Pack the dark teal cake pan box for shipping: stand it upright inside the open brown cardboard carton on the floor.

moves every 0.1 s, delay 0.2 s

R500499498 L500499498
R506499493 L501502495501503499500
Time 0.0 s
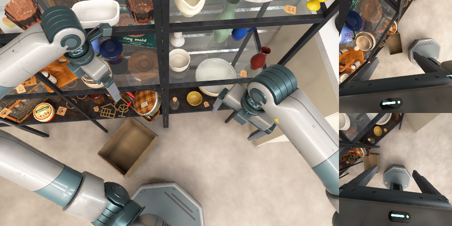C572 R553662294500600500575500434128e595611222 L447657325500600500575500434128e380614279

R514500485 L503507490501507496500
R527500473 L507513482502514493500
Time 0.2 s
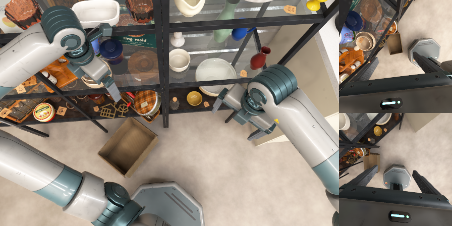C572 R553662294500600500575500434128e595611222 L447657325500600500575500434128e380614279

R539500460 L511520474503520490500
R549500452e547502455 L516524469503524488500
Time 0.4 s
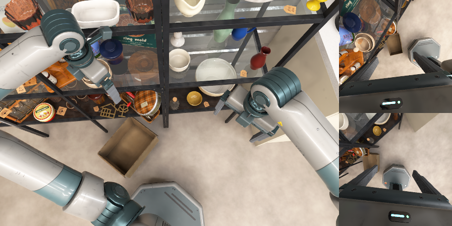C572 R555662292500600500575500434128e597611221 L448658324502600500572499431128e379616279

R553500447e548503449 L519525467503526487500
R554501447e545505447 L523524468503527486500
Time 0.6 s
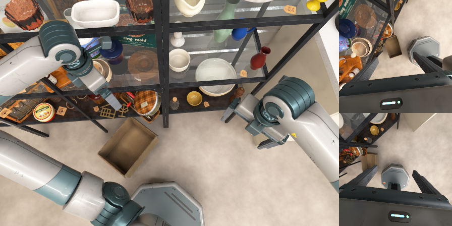C572 R562662285500600500575500434128e603611216 L450662320508600502564496423128e375622280

R553501447e542509446 L526522469503528486500
R554501447e539511445 L531520470502528486500
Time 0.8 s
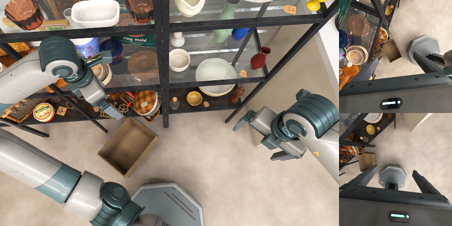C572 R571662276500600500575500434128e612611207 L453666314516599501551493414128e371631283

R554501446e537513444 L536518471502528486500
R554501446e534515444 L541515472502527486500
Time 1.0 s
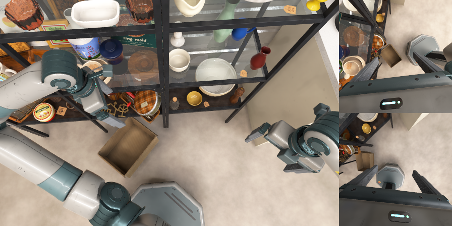C572 R579663268500600501575500434128e619612197 L457670309525597500536491407128e368641287

R554501446e531517444 L546513474502527486500
R553501446e527519444 L549511476503527486500
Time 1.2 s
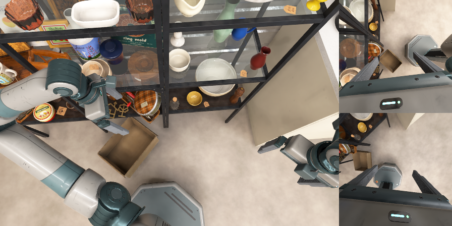C572 R588663259500600500575500434128e625614188 L463673305532595497519490402128e369649292

R553500446e522517442 L552510477503527486500
R547500452e514510446 L548508480502524488500
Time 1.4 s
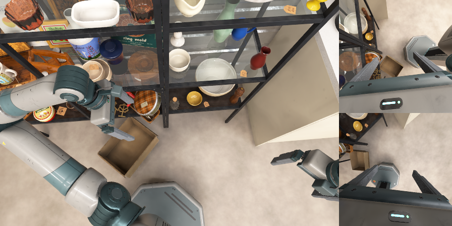C572 R597663250500600500575500434128e631617178 L471676301538592492503490401128e371654296

R537500462e507505457 L539505484502519490500
R523500476e503502473 L525502490501512493500
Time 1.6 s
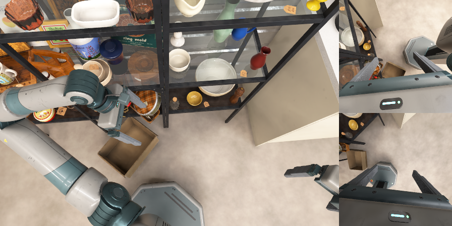C572 R606663241500600500575500434128e635620168 L479678297544589487487492401128e372653298

R512500488 L513501495
hold
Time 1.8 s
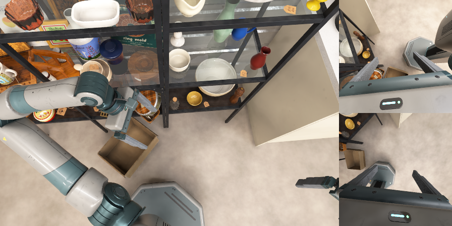C572 R612664235500600500575500434128e637621159 L486679294546587483476494403128e374649299

hold
hold
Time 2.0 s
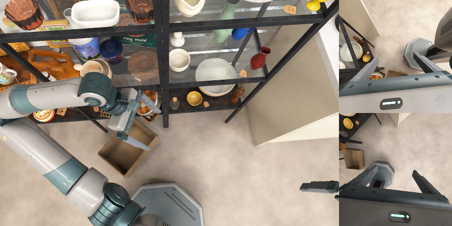C572 R613664233500600500576500434128e637622156 L488679294548586482473495404128e375647299

hold
hold
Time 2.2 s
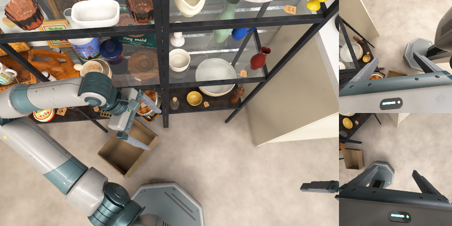C572 R614664233500600500575500434128e637622156 L488679294548586482473495404128e375647299

R499499498
L499498498
R499498498
hold
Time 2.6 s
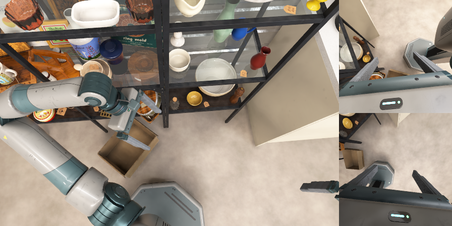C572 R614664233500600500575500434128e637622156 L488679294548586482473495404128e375648299

R500499498
hold
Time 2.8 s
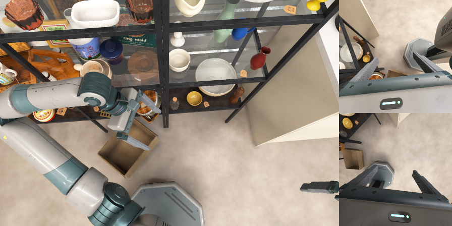C572 R613663233500600500575500434128e637622156 L488679294548586482473495404128e375648299

hold
L500499499
R500499499 L501500500500500499500
L504502504501500498500
L509504509501500495500e501508504
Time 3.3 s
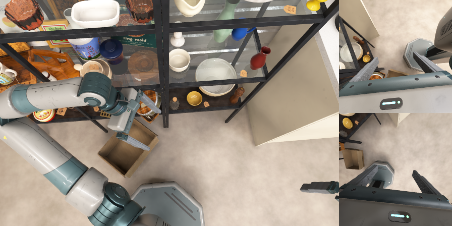C572 R614663233500600500575500434128e637622156 L488679293548586482473495404128e375648299

L514508514501500492500e501513505
L519511519501499489500e500521507
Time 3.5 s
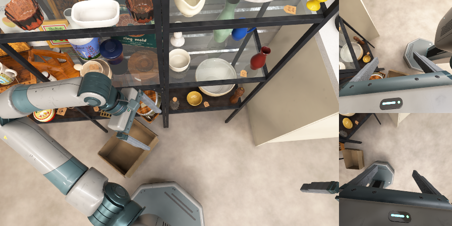C572 R614663233500600500575500434128e637622156 L488679294549585482473495404128e375648300

L524514523502499487500e500528510
L529517527503499485500e501534512
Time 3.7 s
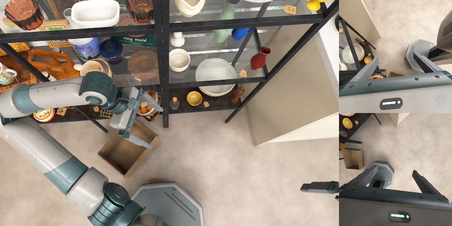C572 R614663233500600500575500434128e637622156 L490680296552584482473497404128e375650300

L534520530504500483500e504537514
L538522530505500482500e506543516
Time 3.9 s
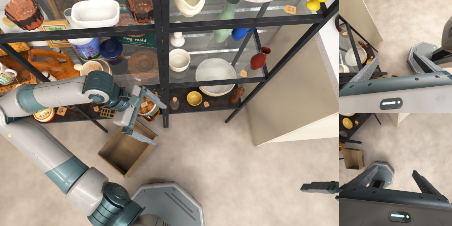C572 R614663233500600500575500434128e637622156 L494682300558580483473499404128e375654302

L541523529506501481500e510545518
L545525526507501480500e513547518
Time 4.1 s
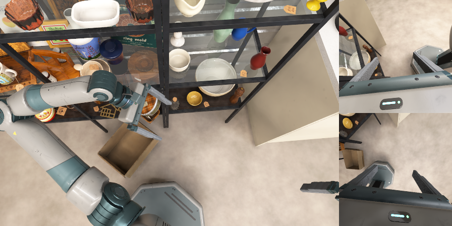C572 R614663233500600500575500434128e637622156 L499686305565574484473503404128e375660304

Re500500501 L548526522508502480500e516547518
L550526516508503480500e520547519
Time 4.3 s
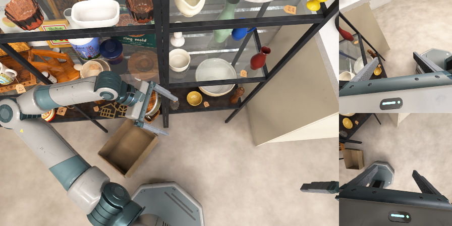C572 R614663233500600500575500434128e637622156 L506690310572568485473508404128e377668307

L551524509509504480500e524546519
L551522502510505481500e525545518
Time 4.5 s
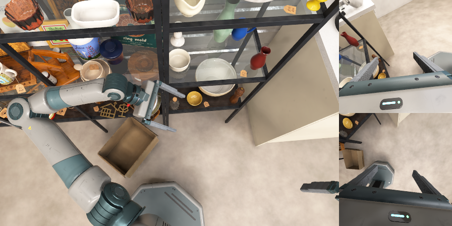C572 R614663233500600500575500434128e637622156 L514694314579559487473515405128e379676310

L550520496510505481500e528541517
L548517489510506482500e528538516
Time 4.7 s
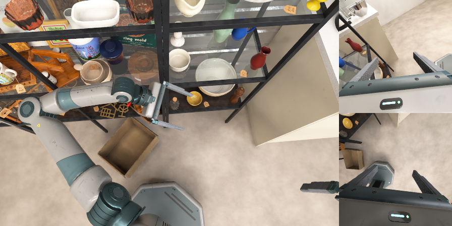C572 R614663233500600500575500434128e637622156 L522698316585550487473522406128e383683313

L545515484510506483500e529533515
L540512481509506485500e528528514
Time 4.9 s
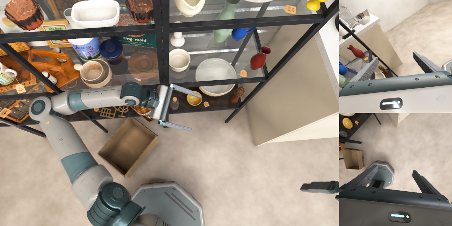C572 R614663233500600500575500434128e637621156 L531702316590542487473530409128e387691316

L535509479508506487500e526525512
L529506479507505489500e524521510
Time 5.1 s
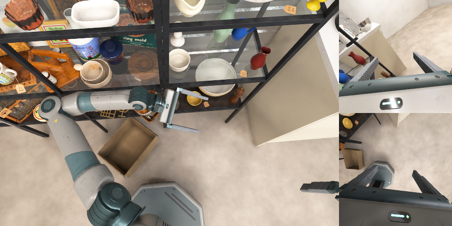C572 R614663233500600500575500434128e637622156 L538705314593533486473538411128e392696318

L523504480506505491500e520517508
L517503484505504493500e515513506
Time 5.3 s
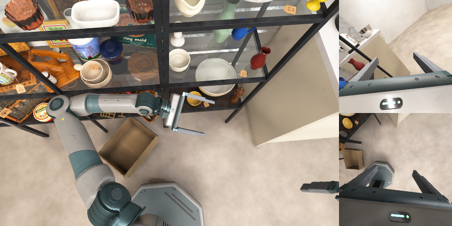C572 R614663233500600500575500434128e637622156 L545707311595526484473544414128e396700320

L510501489e510508504
L505500493502501497500e506505502
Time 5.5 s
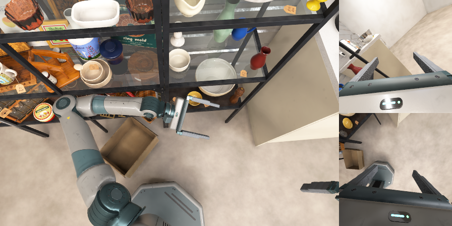C572 R614663233500600500575500434128e637621156 L549708308596521482474549417128e400704322

hold
hold
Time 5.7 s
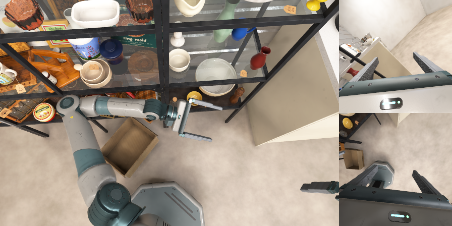C572 R614663233500600500575500434128e637622156 L551708305596518481474551418128e402705322

L500499499500500500500
hold
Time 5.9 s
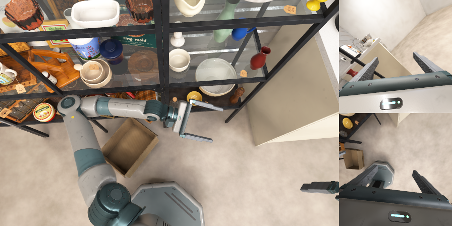C572 R614663233500600500575500434128e637622156 L552708305597517480474552419128e402705322

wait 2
Le503513497
Le505524494
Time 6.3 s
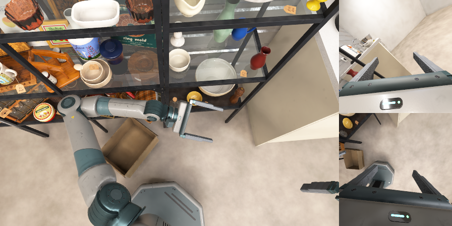C572 R614663233500600500575500434128e637622156 L552708305597517480474552419128e402705322

Le507533491
Le508535490
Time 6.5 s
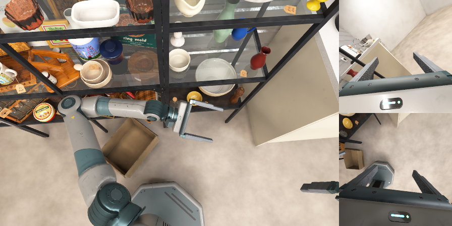C572 R614663233500600500575500434128e637622156 L552708305596518480474552419128e402706322

L500499499e510537489
Le512540487
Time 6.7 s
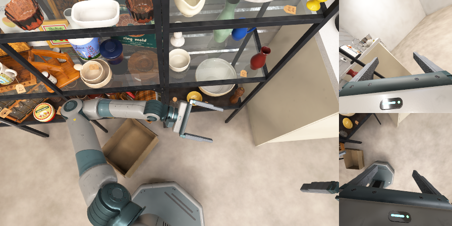C572 R614663233500600500575500434128e637622156 L552708305596518480474552419128e403711321

Le515542486
Le518544484
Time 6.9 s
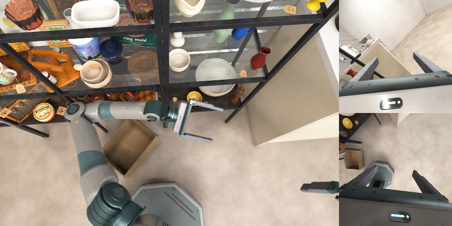C572 R614663233500600500575500434128e637622156 L552708305596518480474552419128e404717319

Le521545483
Le524545481
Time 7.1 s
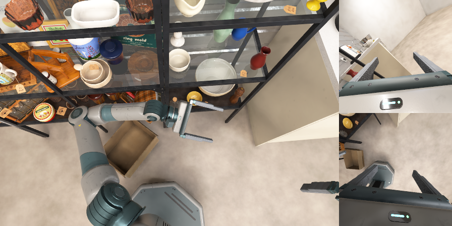C572 R614663233500600500575500434128e637622156 L552708305596518480474552419128e406724317

Le527545480
Le531544479
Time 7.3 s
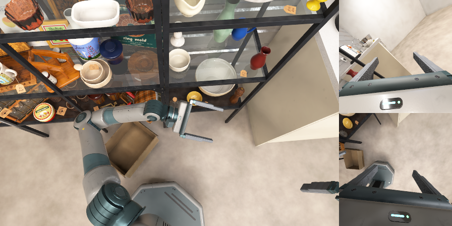C572 R614663233500600500575500434128e637622156 L552708305596518480474552419128e409731314

Le534543478
Le538542477
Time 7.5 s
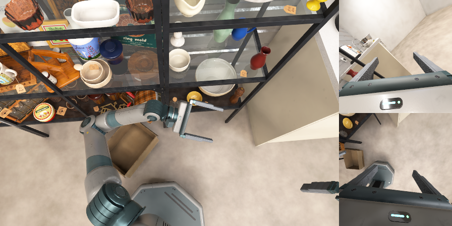C572 R614663233500600500575500434128e637622156 L552708305596518480474552419128e413738311

Le537537478
hold
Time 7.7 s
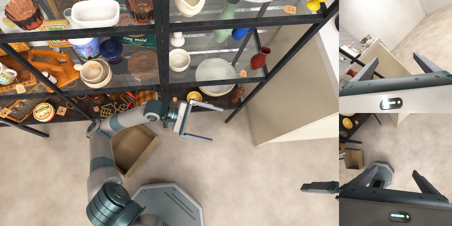C572 R614663233500600500575500434128e637622156 L552708305596518480474552419128e418745307

hold
hold
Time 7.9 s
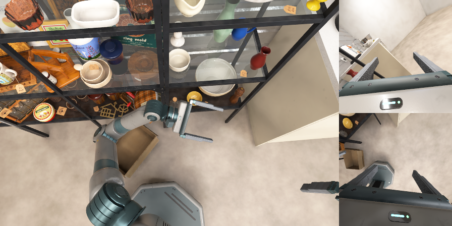C572 R614663233500600500575500434128e637622156 L552708305597517480474552419128e424752303

hold
L500498501500499500500e504502499
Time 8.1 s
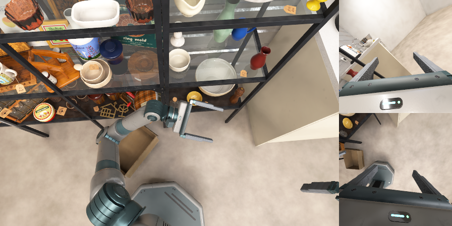C572 R614663233500600500575500434128e637622156 L552709305596518480474552419128e427755302

L502496510500495499500
L504493523501489498500
L506489540501481497500
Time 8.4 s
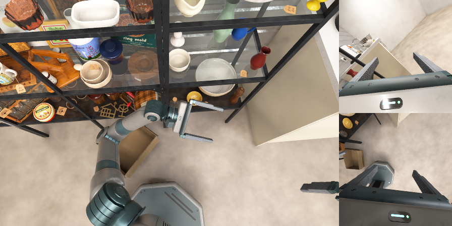C572 R614663233500600500575500434128e637622156 L552709305597518481474552419128e427755301

L507484553501474496500e523511495
L507481561499469495500e535516492
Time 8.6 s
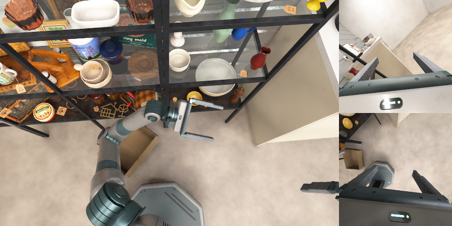C572 R614663233500600500575500434128e637621156 L552708308597517485478553418128e429756301

L505479564497467493500e545519490
L503478563496467492500e553520487
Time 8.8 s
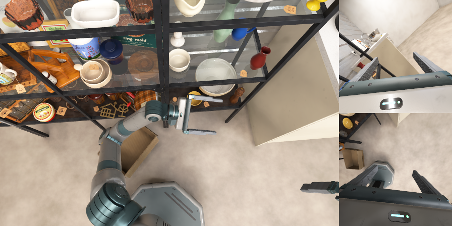C572 R614663233500600500575500434128e637621156 L554706316599515498490553416128e431757301

L501478561496467491500
L499478560496467490500
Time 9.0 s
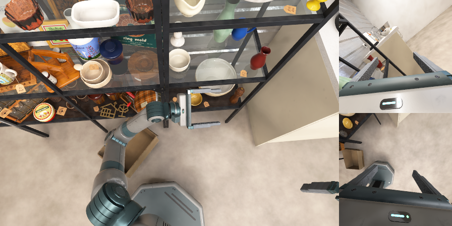C572 R614663233500600500575500434128e637622156 L555703326598512516507552415128e438760299

L498479558497467490500
L495481557498467490500
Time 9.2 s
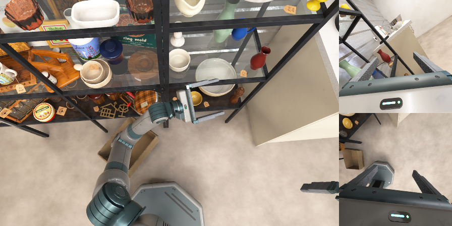C572 R614663233500600500575500434128e637622156 L556699337594508533525550417128e446763297

L493481555499467490500
L489483553499467490500
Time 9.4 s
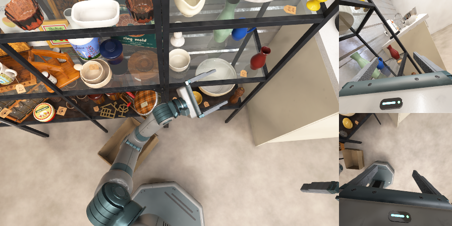C572 R614663233500600500575500434128e637622156 L556696346587503550543546422128e457765294

L486484551500467490500e575500469
L483486549500467491500e573495468
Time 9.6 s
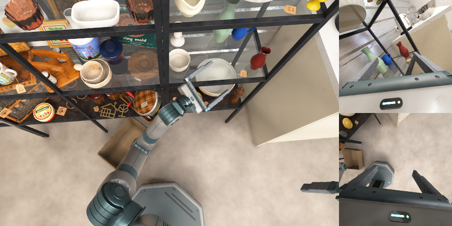C572 R614663233500600500575500434128e637622156 L555693356576499565559542431128e468767290

L479488547500467492500e572490468
L476488545500467492500e569484471
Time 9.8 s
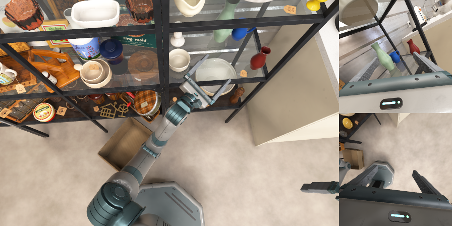C572 R614663233500600500575500434128e637622156 L553690365563496577573538443128e480767285

L472490542500467492500e567479474
L469491540499467492500e560474482
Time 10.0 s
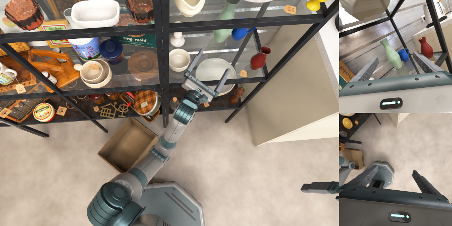C572 R614663233500600500575500434128e637621156 L550688373547493588584534457128e491765280

L467492538498467491500e548472495
L464493536498467491500e538469507
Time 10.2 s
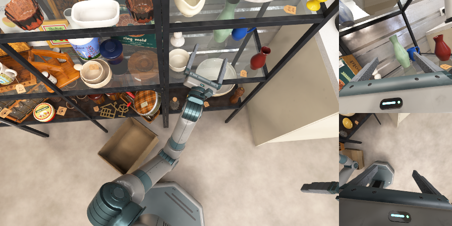C572 R614663233500600500575500434128e637621156 L546686380530491595592530474128e502763276

L461494535497467490500e526469520
L459494532497468490500e523466525
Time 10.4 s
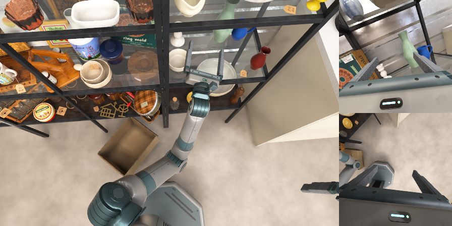C572 R614663233500600500575500434128e637621156 L541685387512491599596525491128e510758274

L457495530497468489500e522462528
L456496526496469488500e521459529
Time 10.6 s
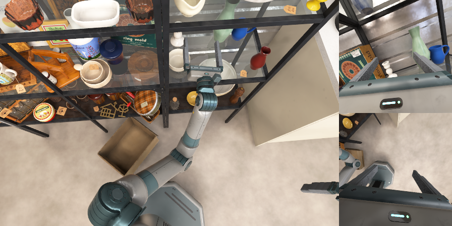C572 R614663233500600500575500434128e637621156 L535685393493493599598520509128e515753276

L457498523496469488500
L457499520496469488500
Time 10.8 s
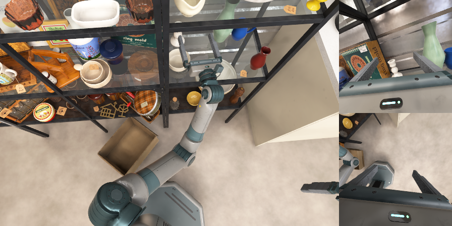C572 R614663233500600500575500434128e637621155 L528684399474496597595515526128e519747281

L458501517495469488500
L460502514495469488500
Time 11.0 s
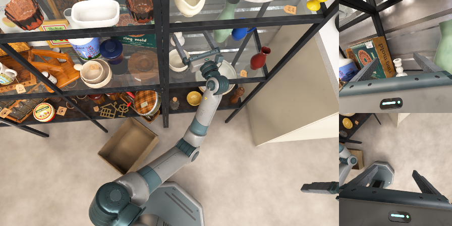C572 R614663233500600500575500434128e637621155 L521684403457500590590509542128e522740286

L464503510495470489500
L471503506495476491500
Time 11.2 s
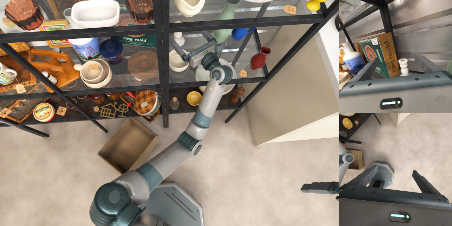C572 R614663233500600500575500434128e637621155 L515684406442506581581505558128e524733292

L480503503496482493500
L488501501
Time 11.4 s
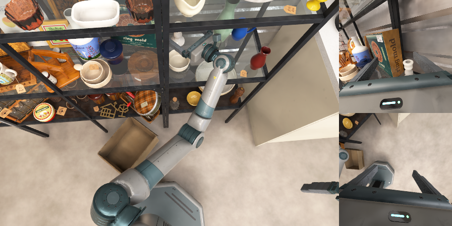C572 R614663233500600500575500434128e637621155 L509684408429512569570501571128e525724299

hold
L498500500500499499500
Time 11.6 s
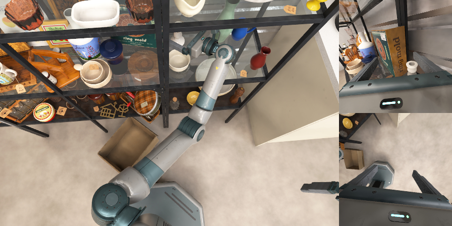C572 R614663233500600500575500434128e637621155 L505685409422517560561501580128e525717303

hold
hold
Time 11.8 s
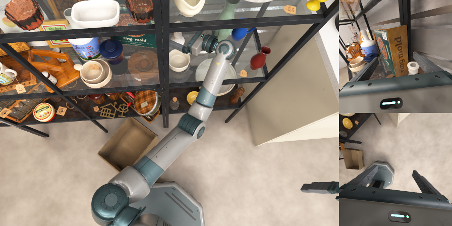C572 R614663233500600500575500434128e637621155 L504685409420519557558500582128e525714305

hold
L493501504
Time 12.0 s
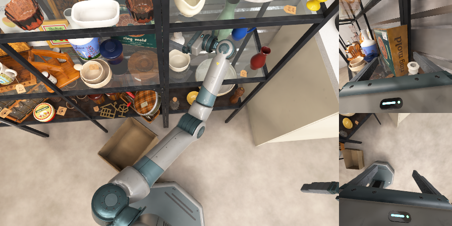C572 R614663233500600500575500434128e637621155 L504685409420519556557500582128e525714305

L488503508
L482505513
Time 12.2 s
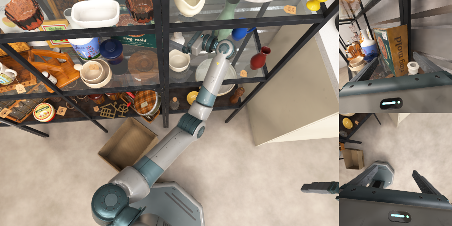C572 R614663233500600500575500434128e637621155 L504685409420519556557500582128e525714305

L479506515
L477507516499500500500
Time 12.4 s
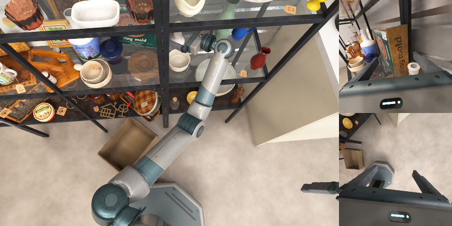C572 R614663233500600500575500434128e637621155 L502686411420519556557500582128e524714306

L476507516
L477506516
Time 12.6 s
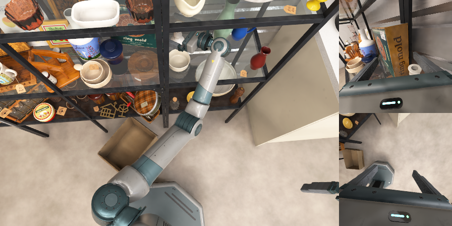C572 R614663233500600500575500434128e637621155 L498687414420519556557500582128e522714307

L479505514
L482503511
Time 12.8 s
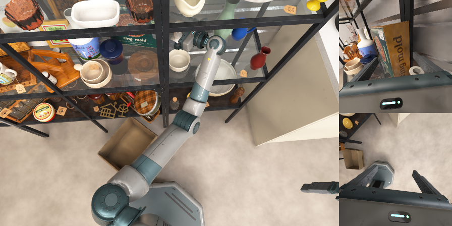C572 R614663233500600500575500434128e637621155 L495689417419519556557501582128e520715309

L486502507
L490500504
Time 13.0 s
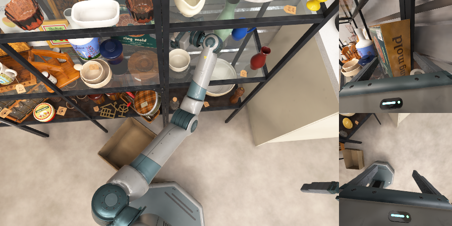C572 R614663233500600500575500434128e637621155 L491689419419519556557501582128e518715311

L492499500500500499494
L494499496500499499500
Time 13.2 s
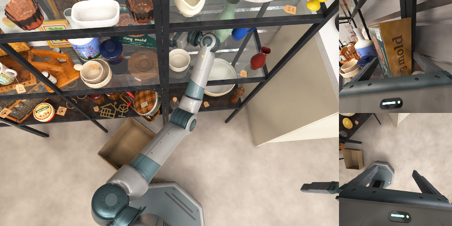C572 R614663233500600500575500434128e637621155 L489690420419519556557501582128e516715312

L496499491500497499494
L497499485500495500500
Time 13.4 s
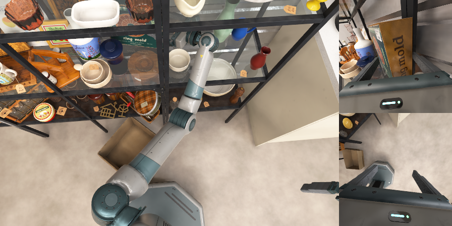C572 R614663233500600500575500434128e637621155 L488690421420520556557501582122e516715312

L497499481500493500495
L496499477500492500500
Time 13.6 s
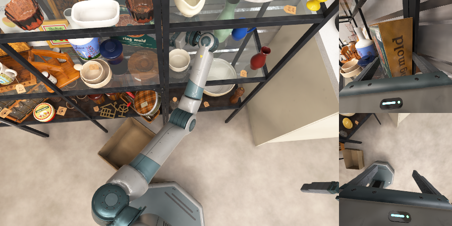C572 R614663233500600500575500434128e637621155 L488690419419520555556500583116e516716312

L495499476500492500496
L495499476500491500500
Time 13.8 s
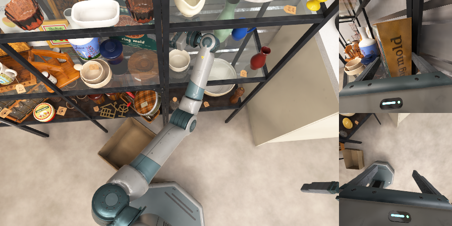C572 R614663233500600500575500434128e637621155 L487690416417520552553500585111e516716311

L494499476500491500500
L495499480500493500500
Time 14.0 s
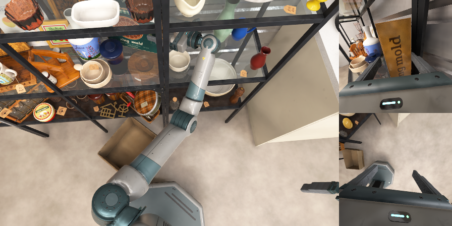C572 R614663233500600500575500434128e637621155 L487690412414520548549500587108e517716310

L495499483500494500500
hold
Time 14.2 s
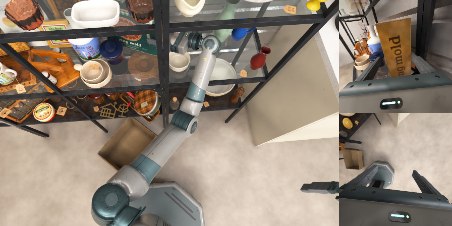C572 R614663233500600500575500434128e637621155 L486690408412520543544500590107e517717310

hold
hold
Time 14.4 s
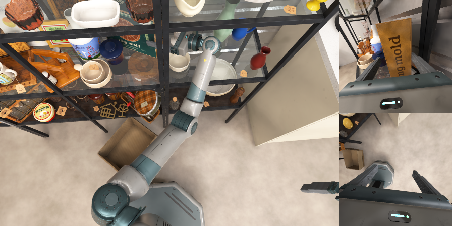C572 R614663233500600500575500434128e637621155 L485690406411520541542500591107e518717309

hold
L497495503500499500503
L494489508501499501500
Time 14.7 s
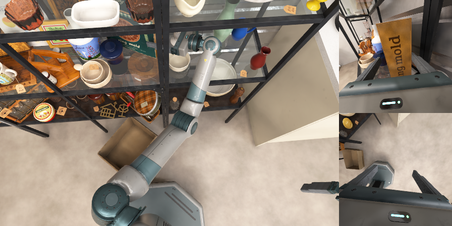C572 R614663233500600500575500434128e637621155 L485690405411520540541500591108e518717309

L487481512
L481475514
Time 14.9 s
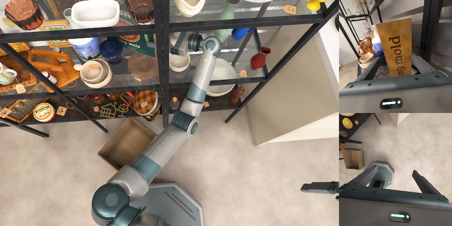C572 R614663233500600500575500434128e637621155 L485690405410520540541500591111e518717310

L475471513
L471470512
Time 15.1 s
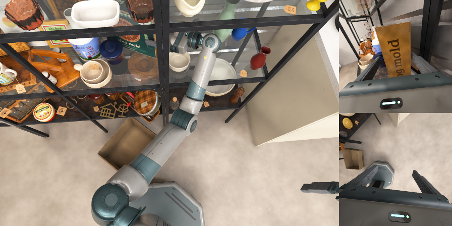C572 R614663233500600500575500434128e637621155 L484687407410519539540500592111e517715312

L469471512e491482514
L469474512
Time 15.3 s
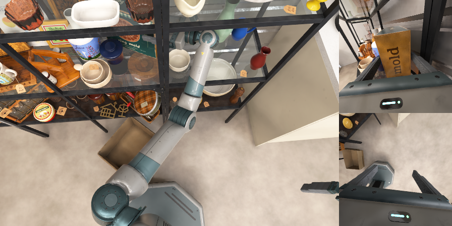C572 R614663233500600500575500434128e637621155 L480683410410519539540500592111e515712314

L474478510
L481484506
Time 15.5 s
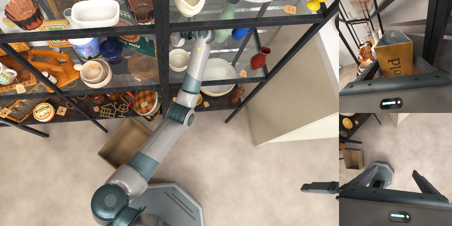C572 R614663233500600500575500434128e637622155 L475678412410519539540500592111e513709317

L488490503
hold
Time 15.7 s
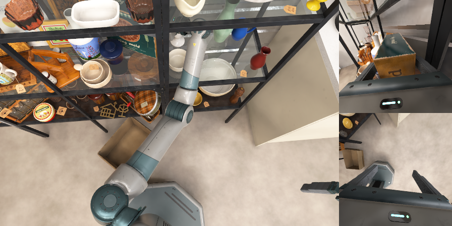C572 R614663233500600500575500434128e637622155 L471674414410519539540500592111e512706318

hold
L499499500500500500460
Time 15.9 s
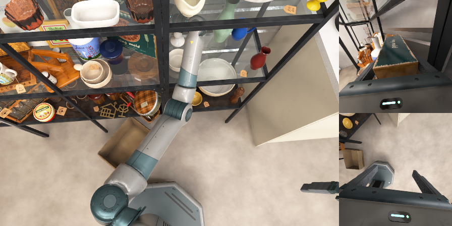C572 R614663233500600500575500434128e637622155 L468672415410519539540500592111e511705320

L499499499500500500460
L499499499500500500460
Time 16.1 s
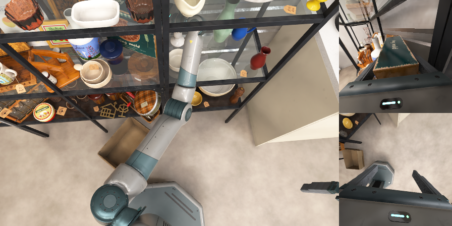C572 R614663233500600500575500434128e637622155 L468672415410519539540500592111e511705320

L499499499500500500490
L499499500500500500490
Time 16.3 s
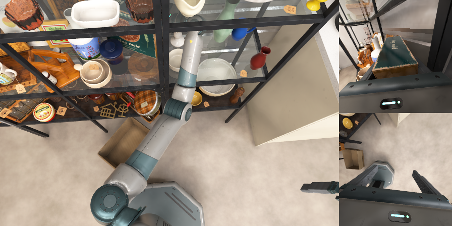C572 R614663233500600500575500434128e637622155 L468672415410519539540500592085e511705320

L499499500500500500490
hold
hold
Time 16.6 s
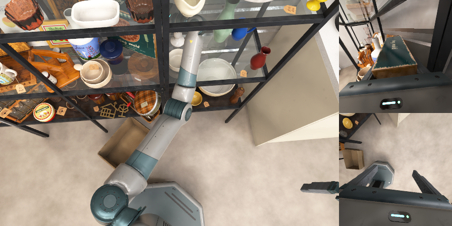C572 R614663233500600500575500434128e637622155 L468672415410519539540500592085e511705320

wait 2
L500494499
L502488498501501501500
L505479496502502502500
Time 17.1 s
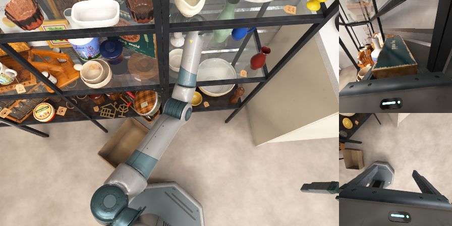C572 R614663233500600500575500434128e637622155 L468672415410519539540500592085e511705320

L509471492504502504500
L513468488505503506500
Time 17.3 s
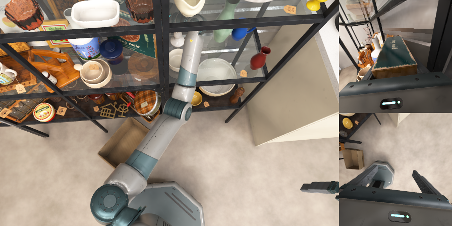C572 R614663233500600500575500434128e637622155 L468671415410519539540501592085e511704320

L517470485506503508500
L516477486505504507500
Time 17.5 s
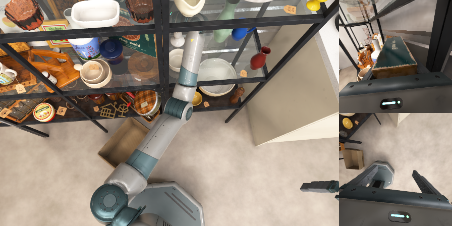C572 R614663233500600500575500434128e637622155 L469668415410518540541500591085e512703320

L513483489504503506500
hold
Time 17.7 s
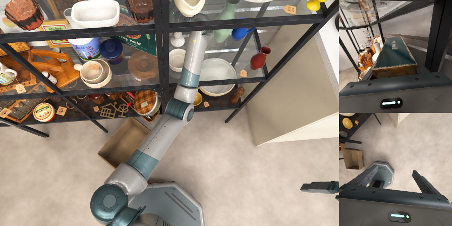C572 R614663233500600500575500434128e637621155 L472663413411515543543499590085e513704318

hold
L500496498502500503500
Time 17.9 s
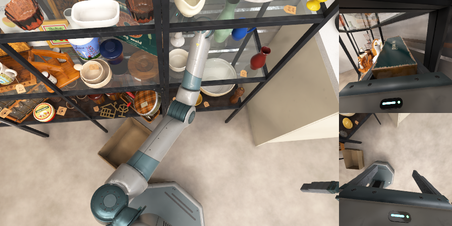C572 R614663233500600500575500434128e637621155 L474661411411511545545498589085e514706317

L500496498
L499496498502500503500
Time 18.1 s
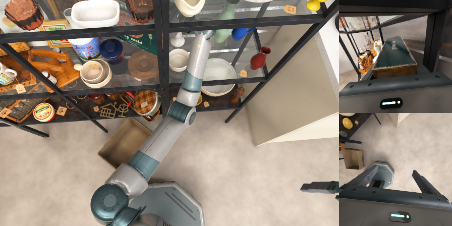C572 R614663233500600500575500434128e637621155 L475660410411510545545498589085e515706317

hold
L503493496502500503500
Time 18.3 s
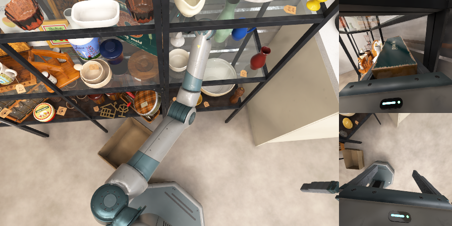C572 R614663233500600500575500434128e637621155 L475660410411510545545498589085e515706317

L510487493503499504500
L519481486504500506500
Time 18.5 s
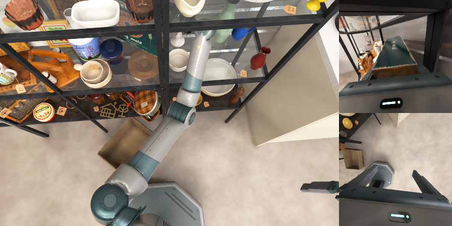C572 R614663233500600500575500434128e637621155 L475660410411509545545498589085e514707317

L525477477505501507500
L531477467505503507500
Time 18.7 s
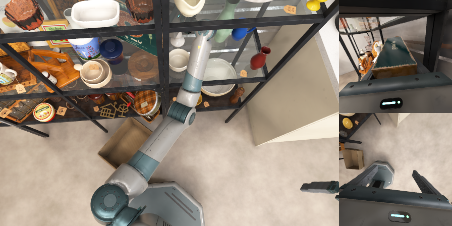C572 R614663233500600500575500434128e637621155 L476659410411508545545498589085e515707316

L535479460504503507500
L539484458503505505500
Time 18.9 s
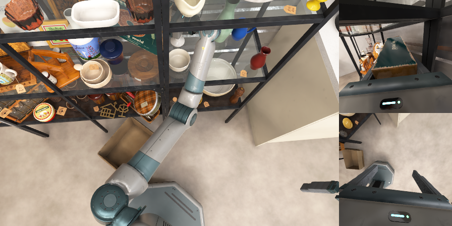C572 R614663233500600500575500434128e637621155 L480656407411505545545498589085e517707315

L540489461502506503500
L542493465500509501500
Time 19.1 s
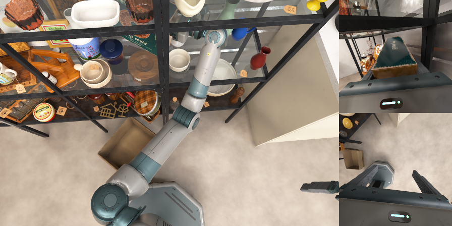C572 R614663233500600500575500434128e637621155 L486653401412501547547498588085e520709312

L543499469498510498500e529507466
L543501469498513498500e529508464
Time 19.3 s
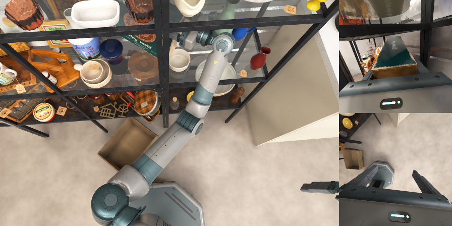C572 R614663233500600500575500434128e637621155 L492651394414500550550498586085e524711307

L544503469498515497500e522511468
L544502466499516497500e509518478
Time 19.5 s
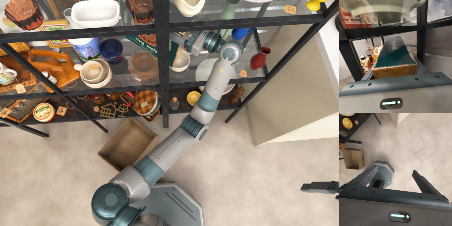C572 R614663233500600500575500434128e637621155 L500651389417502555555499583085e528713302

L543502463499516498500e502520485
L539501458500516500500e496524489
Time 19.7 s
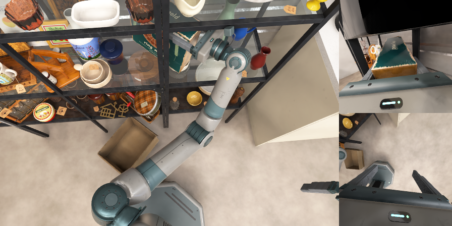C572 R614663233500600500575500434128e637621155 L507652384422505562562499578085e533714295

L536500452502517501500e499528481
L531500447504518502500e496531480
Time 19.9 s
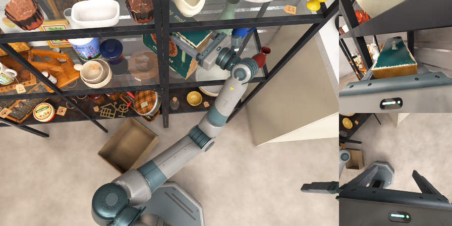C572 R614664233500600500575500434128e637621155 L515653378428509569569499572085e535716292

L528501443505518503500e494535478
L525504439507519504500e492539474
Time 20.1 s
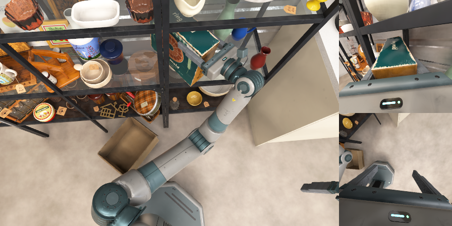C572 R614664233500600500575500434128e637621155 L521653370436510576576499565085e535720289

L523507435508520505500e485542479
L521512431510520506500e480546477
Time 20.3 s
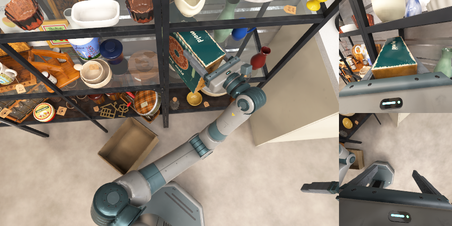C572 R614663233500600500575500434128e637621155 L526654361445508583583498556085e535725285

L519516429511519506500e478547473
L517521427511517506500e477550464
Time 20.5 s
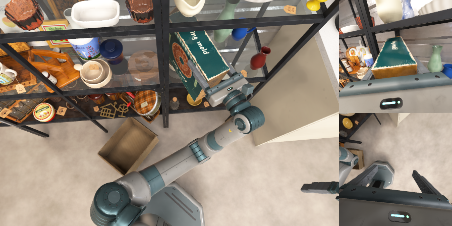C572 R614664233500600500575500434128e637622155 L530655350455504589589499545085e533732280

L513526423511516505500e474551461
L509531420511514504500e468548465
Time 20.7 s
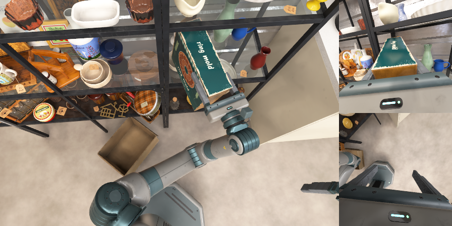C572 R614663233500600500575500434128e637621155 L534658338465498594594500535085e530739276

L504535420510511503500e463545473
L501539423509509502500e461539481
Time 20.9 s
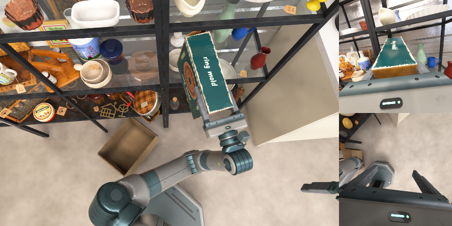C572 R614663233500600500575500434128e637622156 L537662326475493596597501525085e527747269

L498543427507507500500e462534486
L495548433e463530489
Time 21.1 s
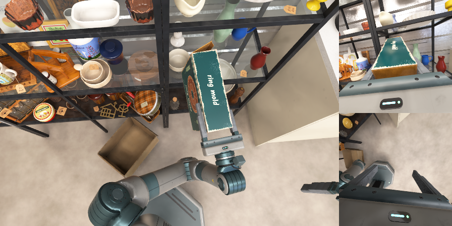C572 R614663233500600500575500434128e637622156 L538668312482488598598501518085e522754263

L492553440503503499500e461529488
L489559451501501499500e457530485
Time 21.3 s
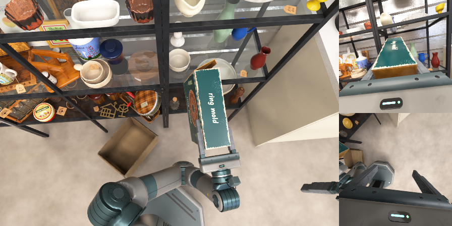C572 R614663233500600500575500434128e637621156 L538675300487485598599502513085e517760259

L486564463499500499500e453530486
L483569475497498499500e444533477
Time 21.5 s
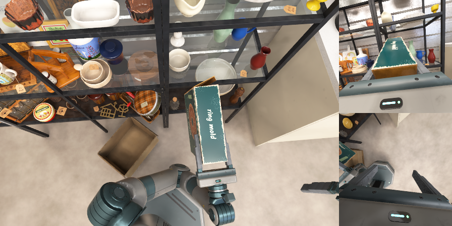C572 R614663233500600500575500434128e637621156 L537684289489484598599501511085e511764256

L479573487495497500500e430536459
L476577496494496501500e417536440
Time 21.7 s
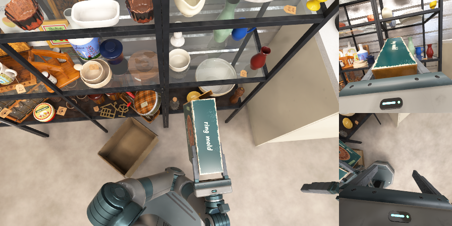C572 R614664233500600500575500434128e637621156 L535694282490486598599500511085e504769253

L470578504493497501500e409530429
L465578508493498502500e406519425
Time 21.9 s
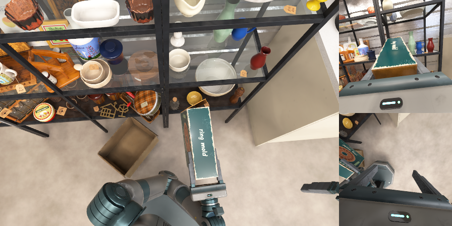C572 R614664233500600500575500434128e637622156 L532707279488490599599500512085e494775247

L460577510493500502500e402508426
L454575509495503501500e399499445
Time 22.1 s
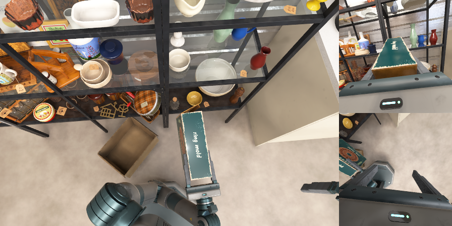C572 R614663233500600500575500434128e637622156 L528720279486494599599501514085e480781236

L447570504497507500500
L441564499499510500500
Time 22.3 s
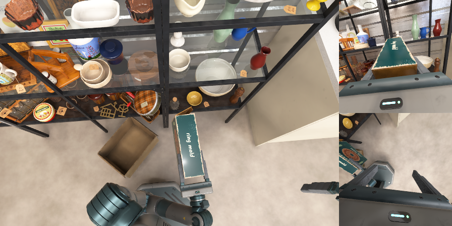C572 R614663233500600500575500434128e637622156 L522733281486499599599502514085e463783224

L434555492500513500500
L429548489499515499500
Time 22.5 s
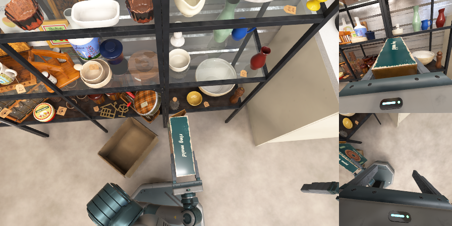C572 R614663233500600500575500434128e637622156 L514745283490502599599502510085e446783217

L425542491497516499500e379448539
L422538497496515499500e387436545
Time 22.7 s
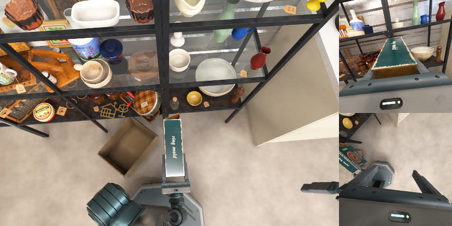C572 R614663233500600500575500434128e637622156 L504756282497503600600502503085e425779220

L422535505496514500500e399427551
L422533510496514500500e411419554
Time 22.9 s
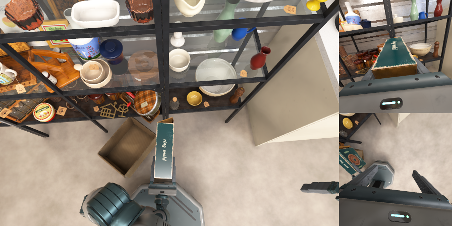C572 R614663233500600500575500434128e637622156 L492763280508505600600501492085e404771226

L422532513496516500500e425412561
L422530515497517500500
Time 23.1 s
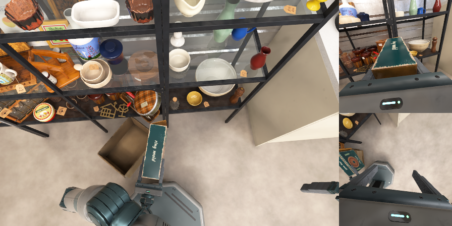C572 R614663233500600500575500434128e637622156 L479770280517509598599500483085e386759234

L425527515498517501500
L429523515500517501500
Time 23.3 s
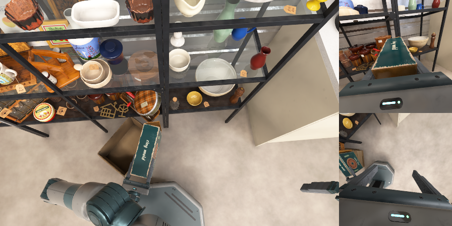C572 R614663233500600500575500434128e637622156 L467776283526512596597499474085e372745245

L432521516502516501500
L435522518503515501500
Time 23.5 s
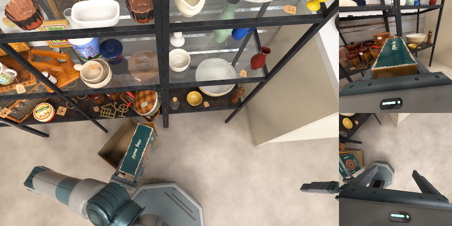C572 R614663233500600500575500434128e637622156 L454781285537514592593498463085e364730257

L438525521502514501500
L446529523501512502500
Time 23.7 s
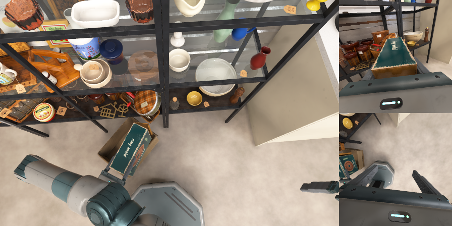C572 R614663233500600500575500434128e637622156 L443785288546515588589499454085e361719266

L463534526501508502500
L481536527501505501500
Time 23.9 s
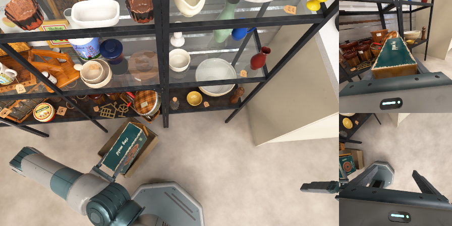C572 R613663233500600500575500434128e637622156 L432790291554514583584500446085e361713272

L495532523
L501524517
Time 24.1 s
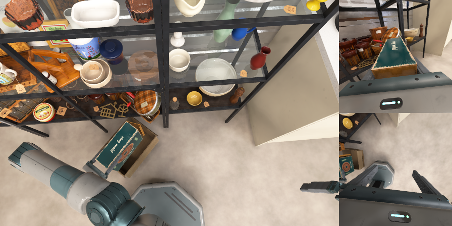C572 R613663233500600500575500434128e637622156 L425795295559516579580501440085e361710275

L502512509
L501504504
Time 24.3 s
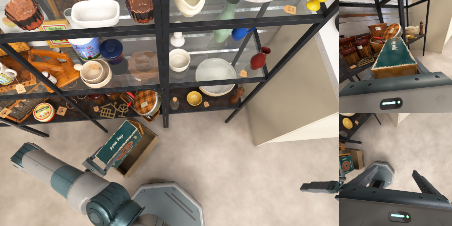C572 R613663233500600500575500434128e637622156 L423802300561516578579501438085e362714274

hold
hold
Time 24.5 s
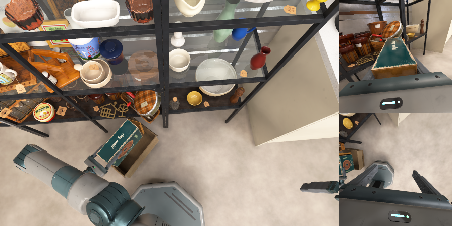C572 R613663233500600500575500434128e637622156 L424805302561516578579501438085e363716273

hold
hold
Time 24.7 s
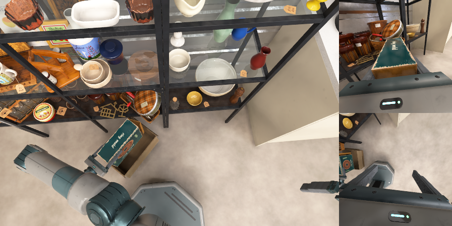C572 R613663233500600500575500434128e637622156 L424806302560516578579501439085e363716273

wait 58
R500503498e500504500 L501500499e501505501
R500508498e500509500 L501505499e501511501
R500516498e500517500 L501513499e501518501
R501523499e501524500 L500520500e501525499
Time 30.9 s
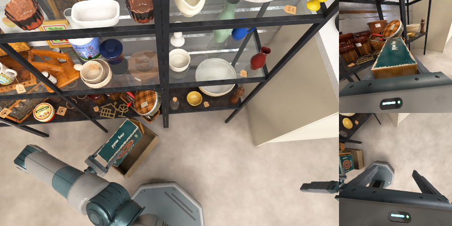C572 R613664233500600500575500434128e637622156 L424806302560516578579501439085e363716273

R500530499e502529500 L500528499e501531496
R500532499e502530500 L500529499e501533496
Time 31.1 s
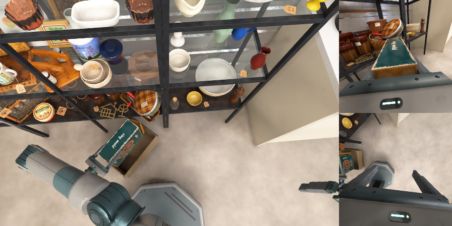C572 R613666233500600500575500434128e637624156 L424808302560516578579501439085e363719274

R500530498e501529500 L500527499e500531497
R501529498e501529500 L499526500e500530498
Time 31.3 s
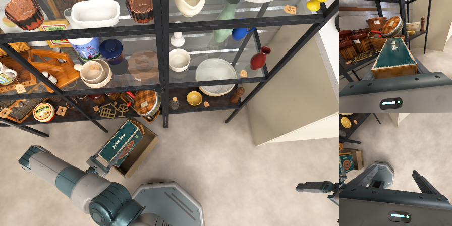C572 R613671233500600500575500434128e637629156 L424813302560516578579501439085e363723274

R501528498e500528500 L500525500e500529498
R500527498e500528500 L500525499e500529499
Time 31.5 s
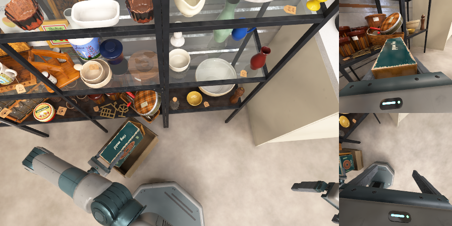C572 R613676233500600500575500434128e637634156 L424819302560516578579501439085e363729273

R500526498e500528500 L500524499e500529500
R500527498e500528501 L500524499e500529499
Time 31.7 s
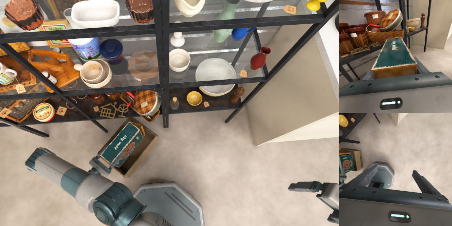C572 R614681233500600500575500434128e637638156 L424823302560516578579501439085e363733273

R500526499e500527501 L500523500e500528500
R500527499e500527501 L500524500e500528499
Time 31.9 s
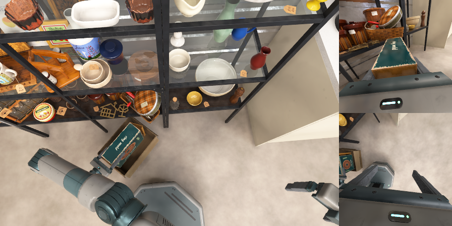C572 R613685233500600500575500434128e637643156 L424828302560516578579501439085e363738273

R500526499e500527501 L500523499e500528499
R500525498e500527500 L500523499e500528499
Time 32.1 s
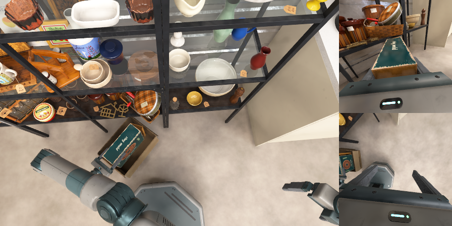C572 R613690233500600500575500434128e637648156 L424832302560516578579501439085e363743273

R500522498e499525500 L500519499e499525501
R500516498e498520501 L500514500e499519502
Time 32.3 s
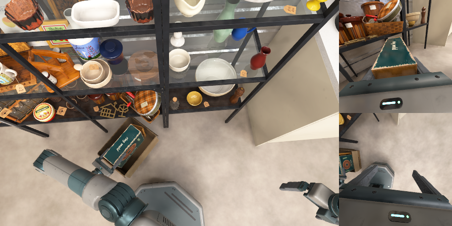C572 R613695233500600500575500434128e637652156 L424837302560516578579501439085e363747273

hold
hold
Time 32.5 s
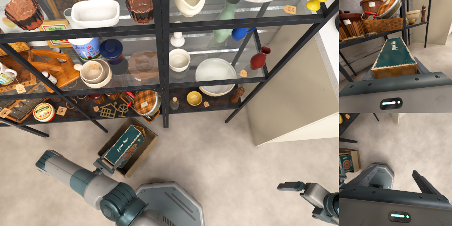C572 R613699233500600500575500434128e637656156 L424841302560516578579501439085e363751273

hold
hold
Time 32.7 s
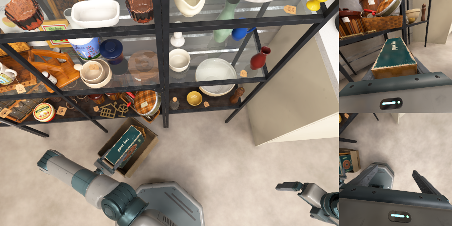C572 R613701233500600499575500434128e637659156 L424843302560516578579501439085e363753274

hold
R501500499
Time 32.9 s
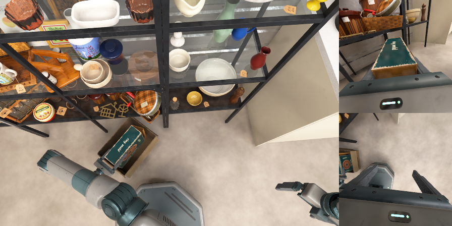C572 R613701233500600500575500434128e637659156 L424843302560516578579501439085e363754274

hold
L500498499
L501506500
L501515500
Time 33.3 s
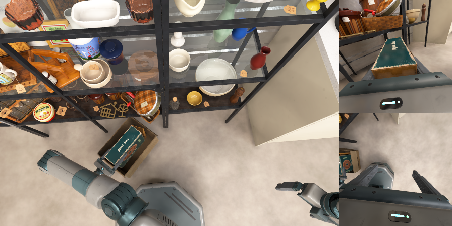C572 R613701233500600500575500434128e637659156 L424843302560516578579501439085e363754274

L501526501
L501532501
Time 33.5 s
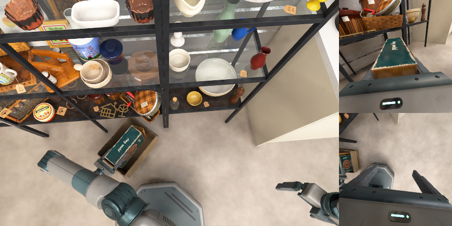C572 R614701233500600500575500434128e637659156 L424845302560516578579501439085e363754274

L501533501
L501531501
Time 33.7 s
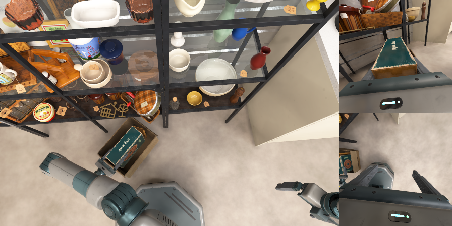C572 R614701233500600500575500434128e637659156 L424850303561516578579501438085e364758271

L501525500
L501519500
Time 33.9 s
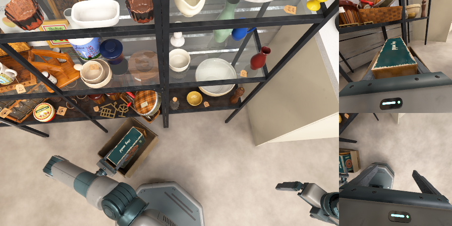C572 R613701233500600500575500434128e637659156 L424856303561515578579501438085e365763268

L500513500
L500508500501500499531
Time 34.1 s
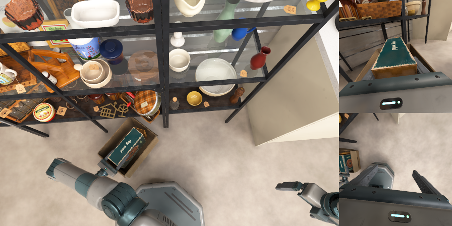C572 R613701233500600500575500434128e637659156 L424860303561516578579501438085e367767266

L500505500
hold
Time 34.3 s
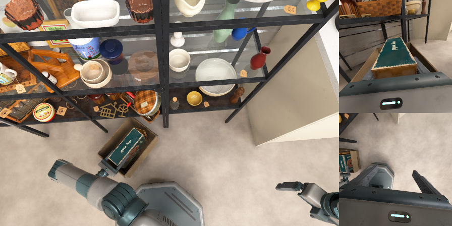C572 R614701233500600500575500434128e637659156 L424862303561514578579501438085e368770264

hold
L499498499
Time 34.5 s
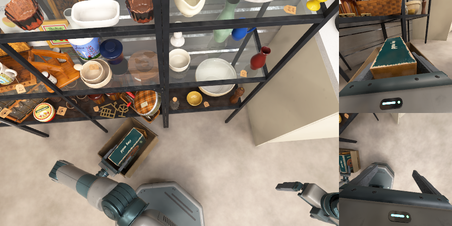C572 R614701233500600500575500434128e637659156 L425863303561514578579501438116e369771264

L498490498
L496479495
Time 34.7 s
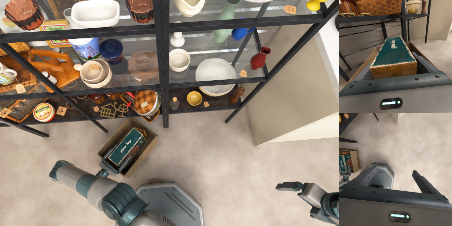C572 R614701233500600500575500434128e637659156 L425863303561514578579501438116e369771264

L492462490
L489448485
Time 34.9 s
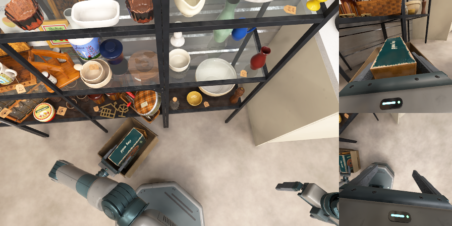C572 R614701233500600500575500434128e637659156 L424862303561515578579501438116e368771264

L485438480
L484434478501500500500
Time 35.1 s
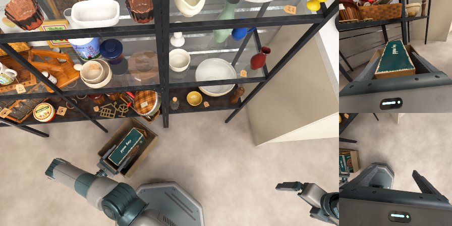C572 R614701233500600500575500434128e637659156 L423856301561515578579501439116e366767266

L484439478
L486447480
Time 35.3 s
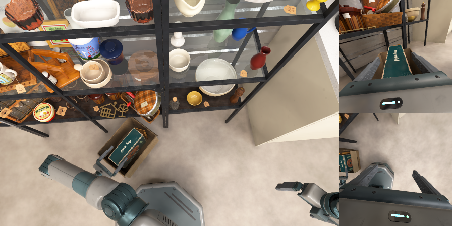C572 R614701233500600500575500434128e637659156 L420846298560515578579501439116e363758269

L489460484
L492471489
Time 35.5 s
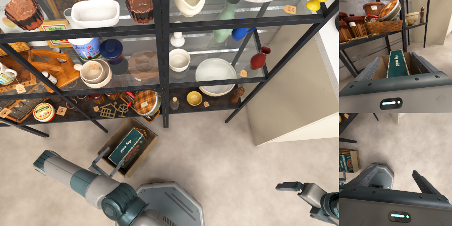C572 R614701233500600500575500434128e637659156 L418836294560516578579501439116e361750273

L495483494
L498491497
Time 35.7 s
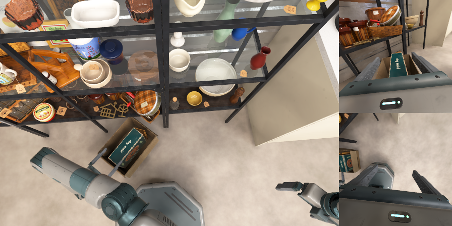C572 R614701233500600500575500434128e637659156 L416829292560516578579501439116e360745275

hold
hold
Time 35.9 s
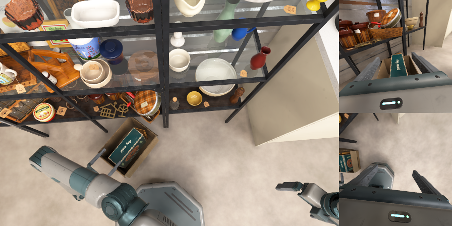C572 R614701233500600500575500434128e637659156 L415827291560515578579501439116e360743276

hold
hold
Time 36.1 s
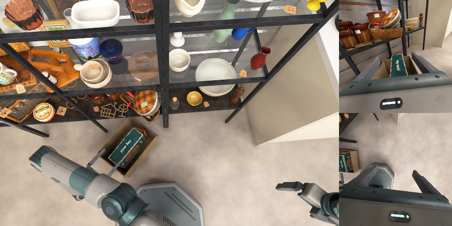C572 R614701233500600500575500434128e637659156 L415826291560515578579501439116e360742277

hold
hold
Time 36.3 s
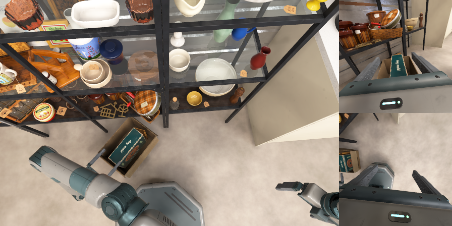C572 R614701233500600500575500434128e637659156 L415826291561515578579501439116e360742276

hold
hold
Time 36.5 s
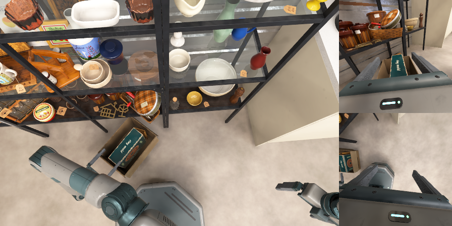C572 R614701233500600500575500434128e637659156 L415826291561515578579501439116e360742276

hold
hold
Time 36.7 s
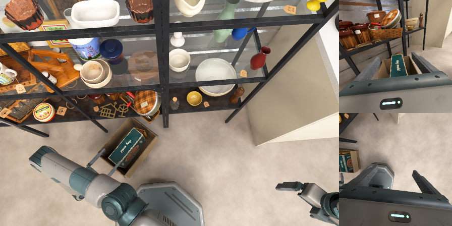C572 R614701233500600500575500434128e637659156 L415826291561514578579501439116e360742276

done
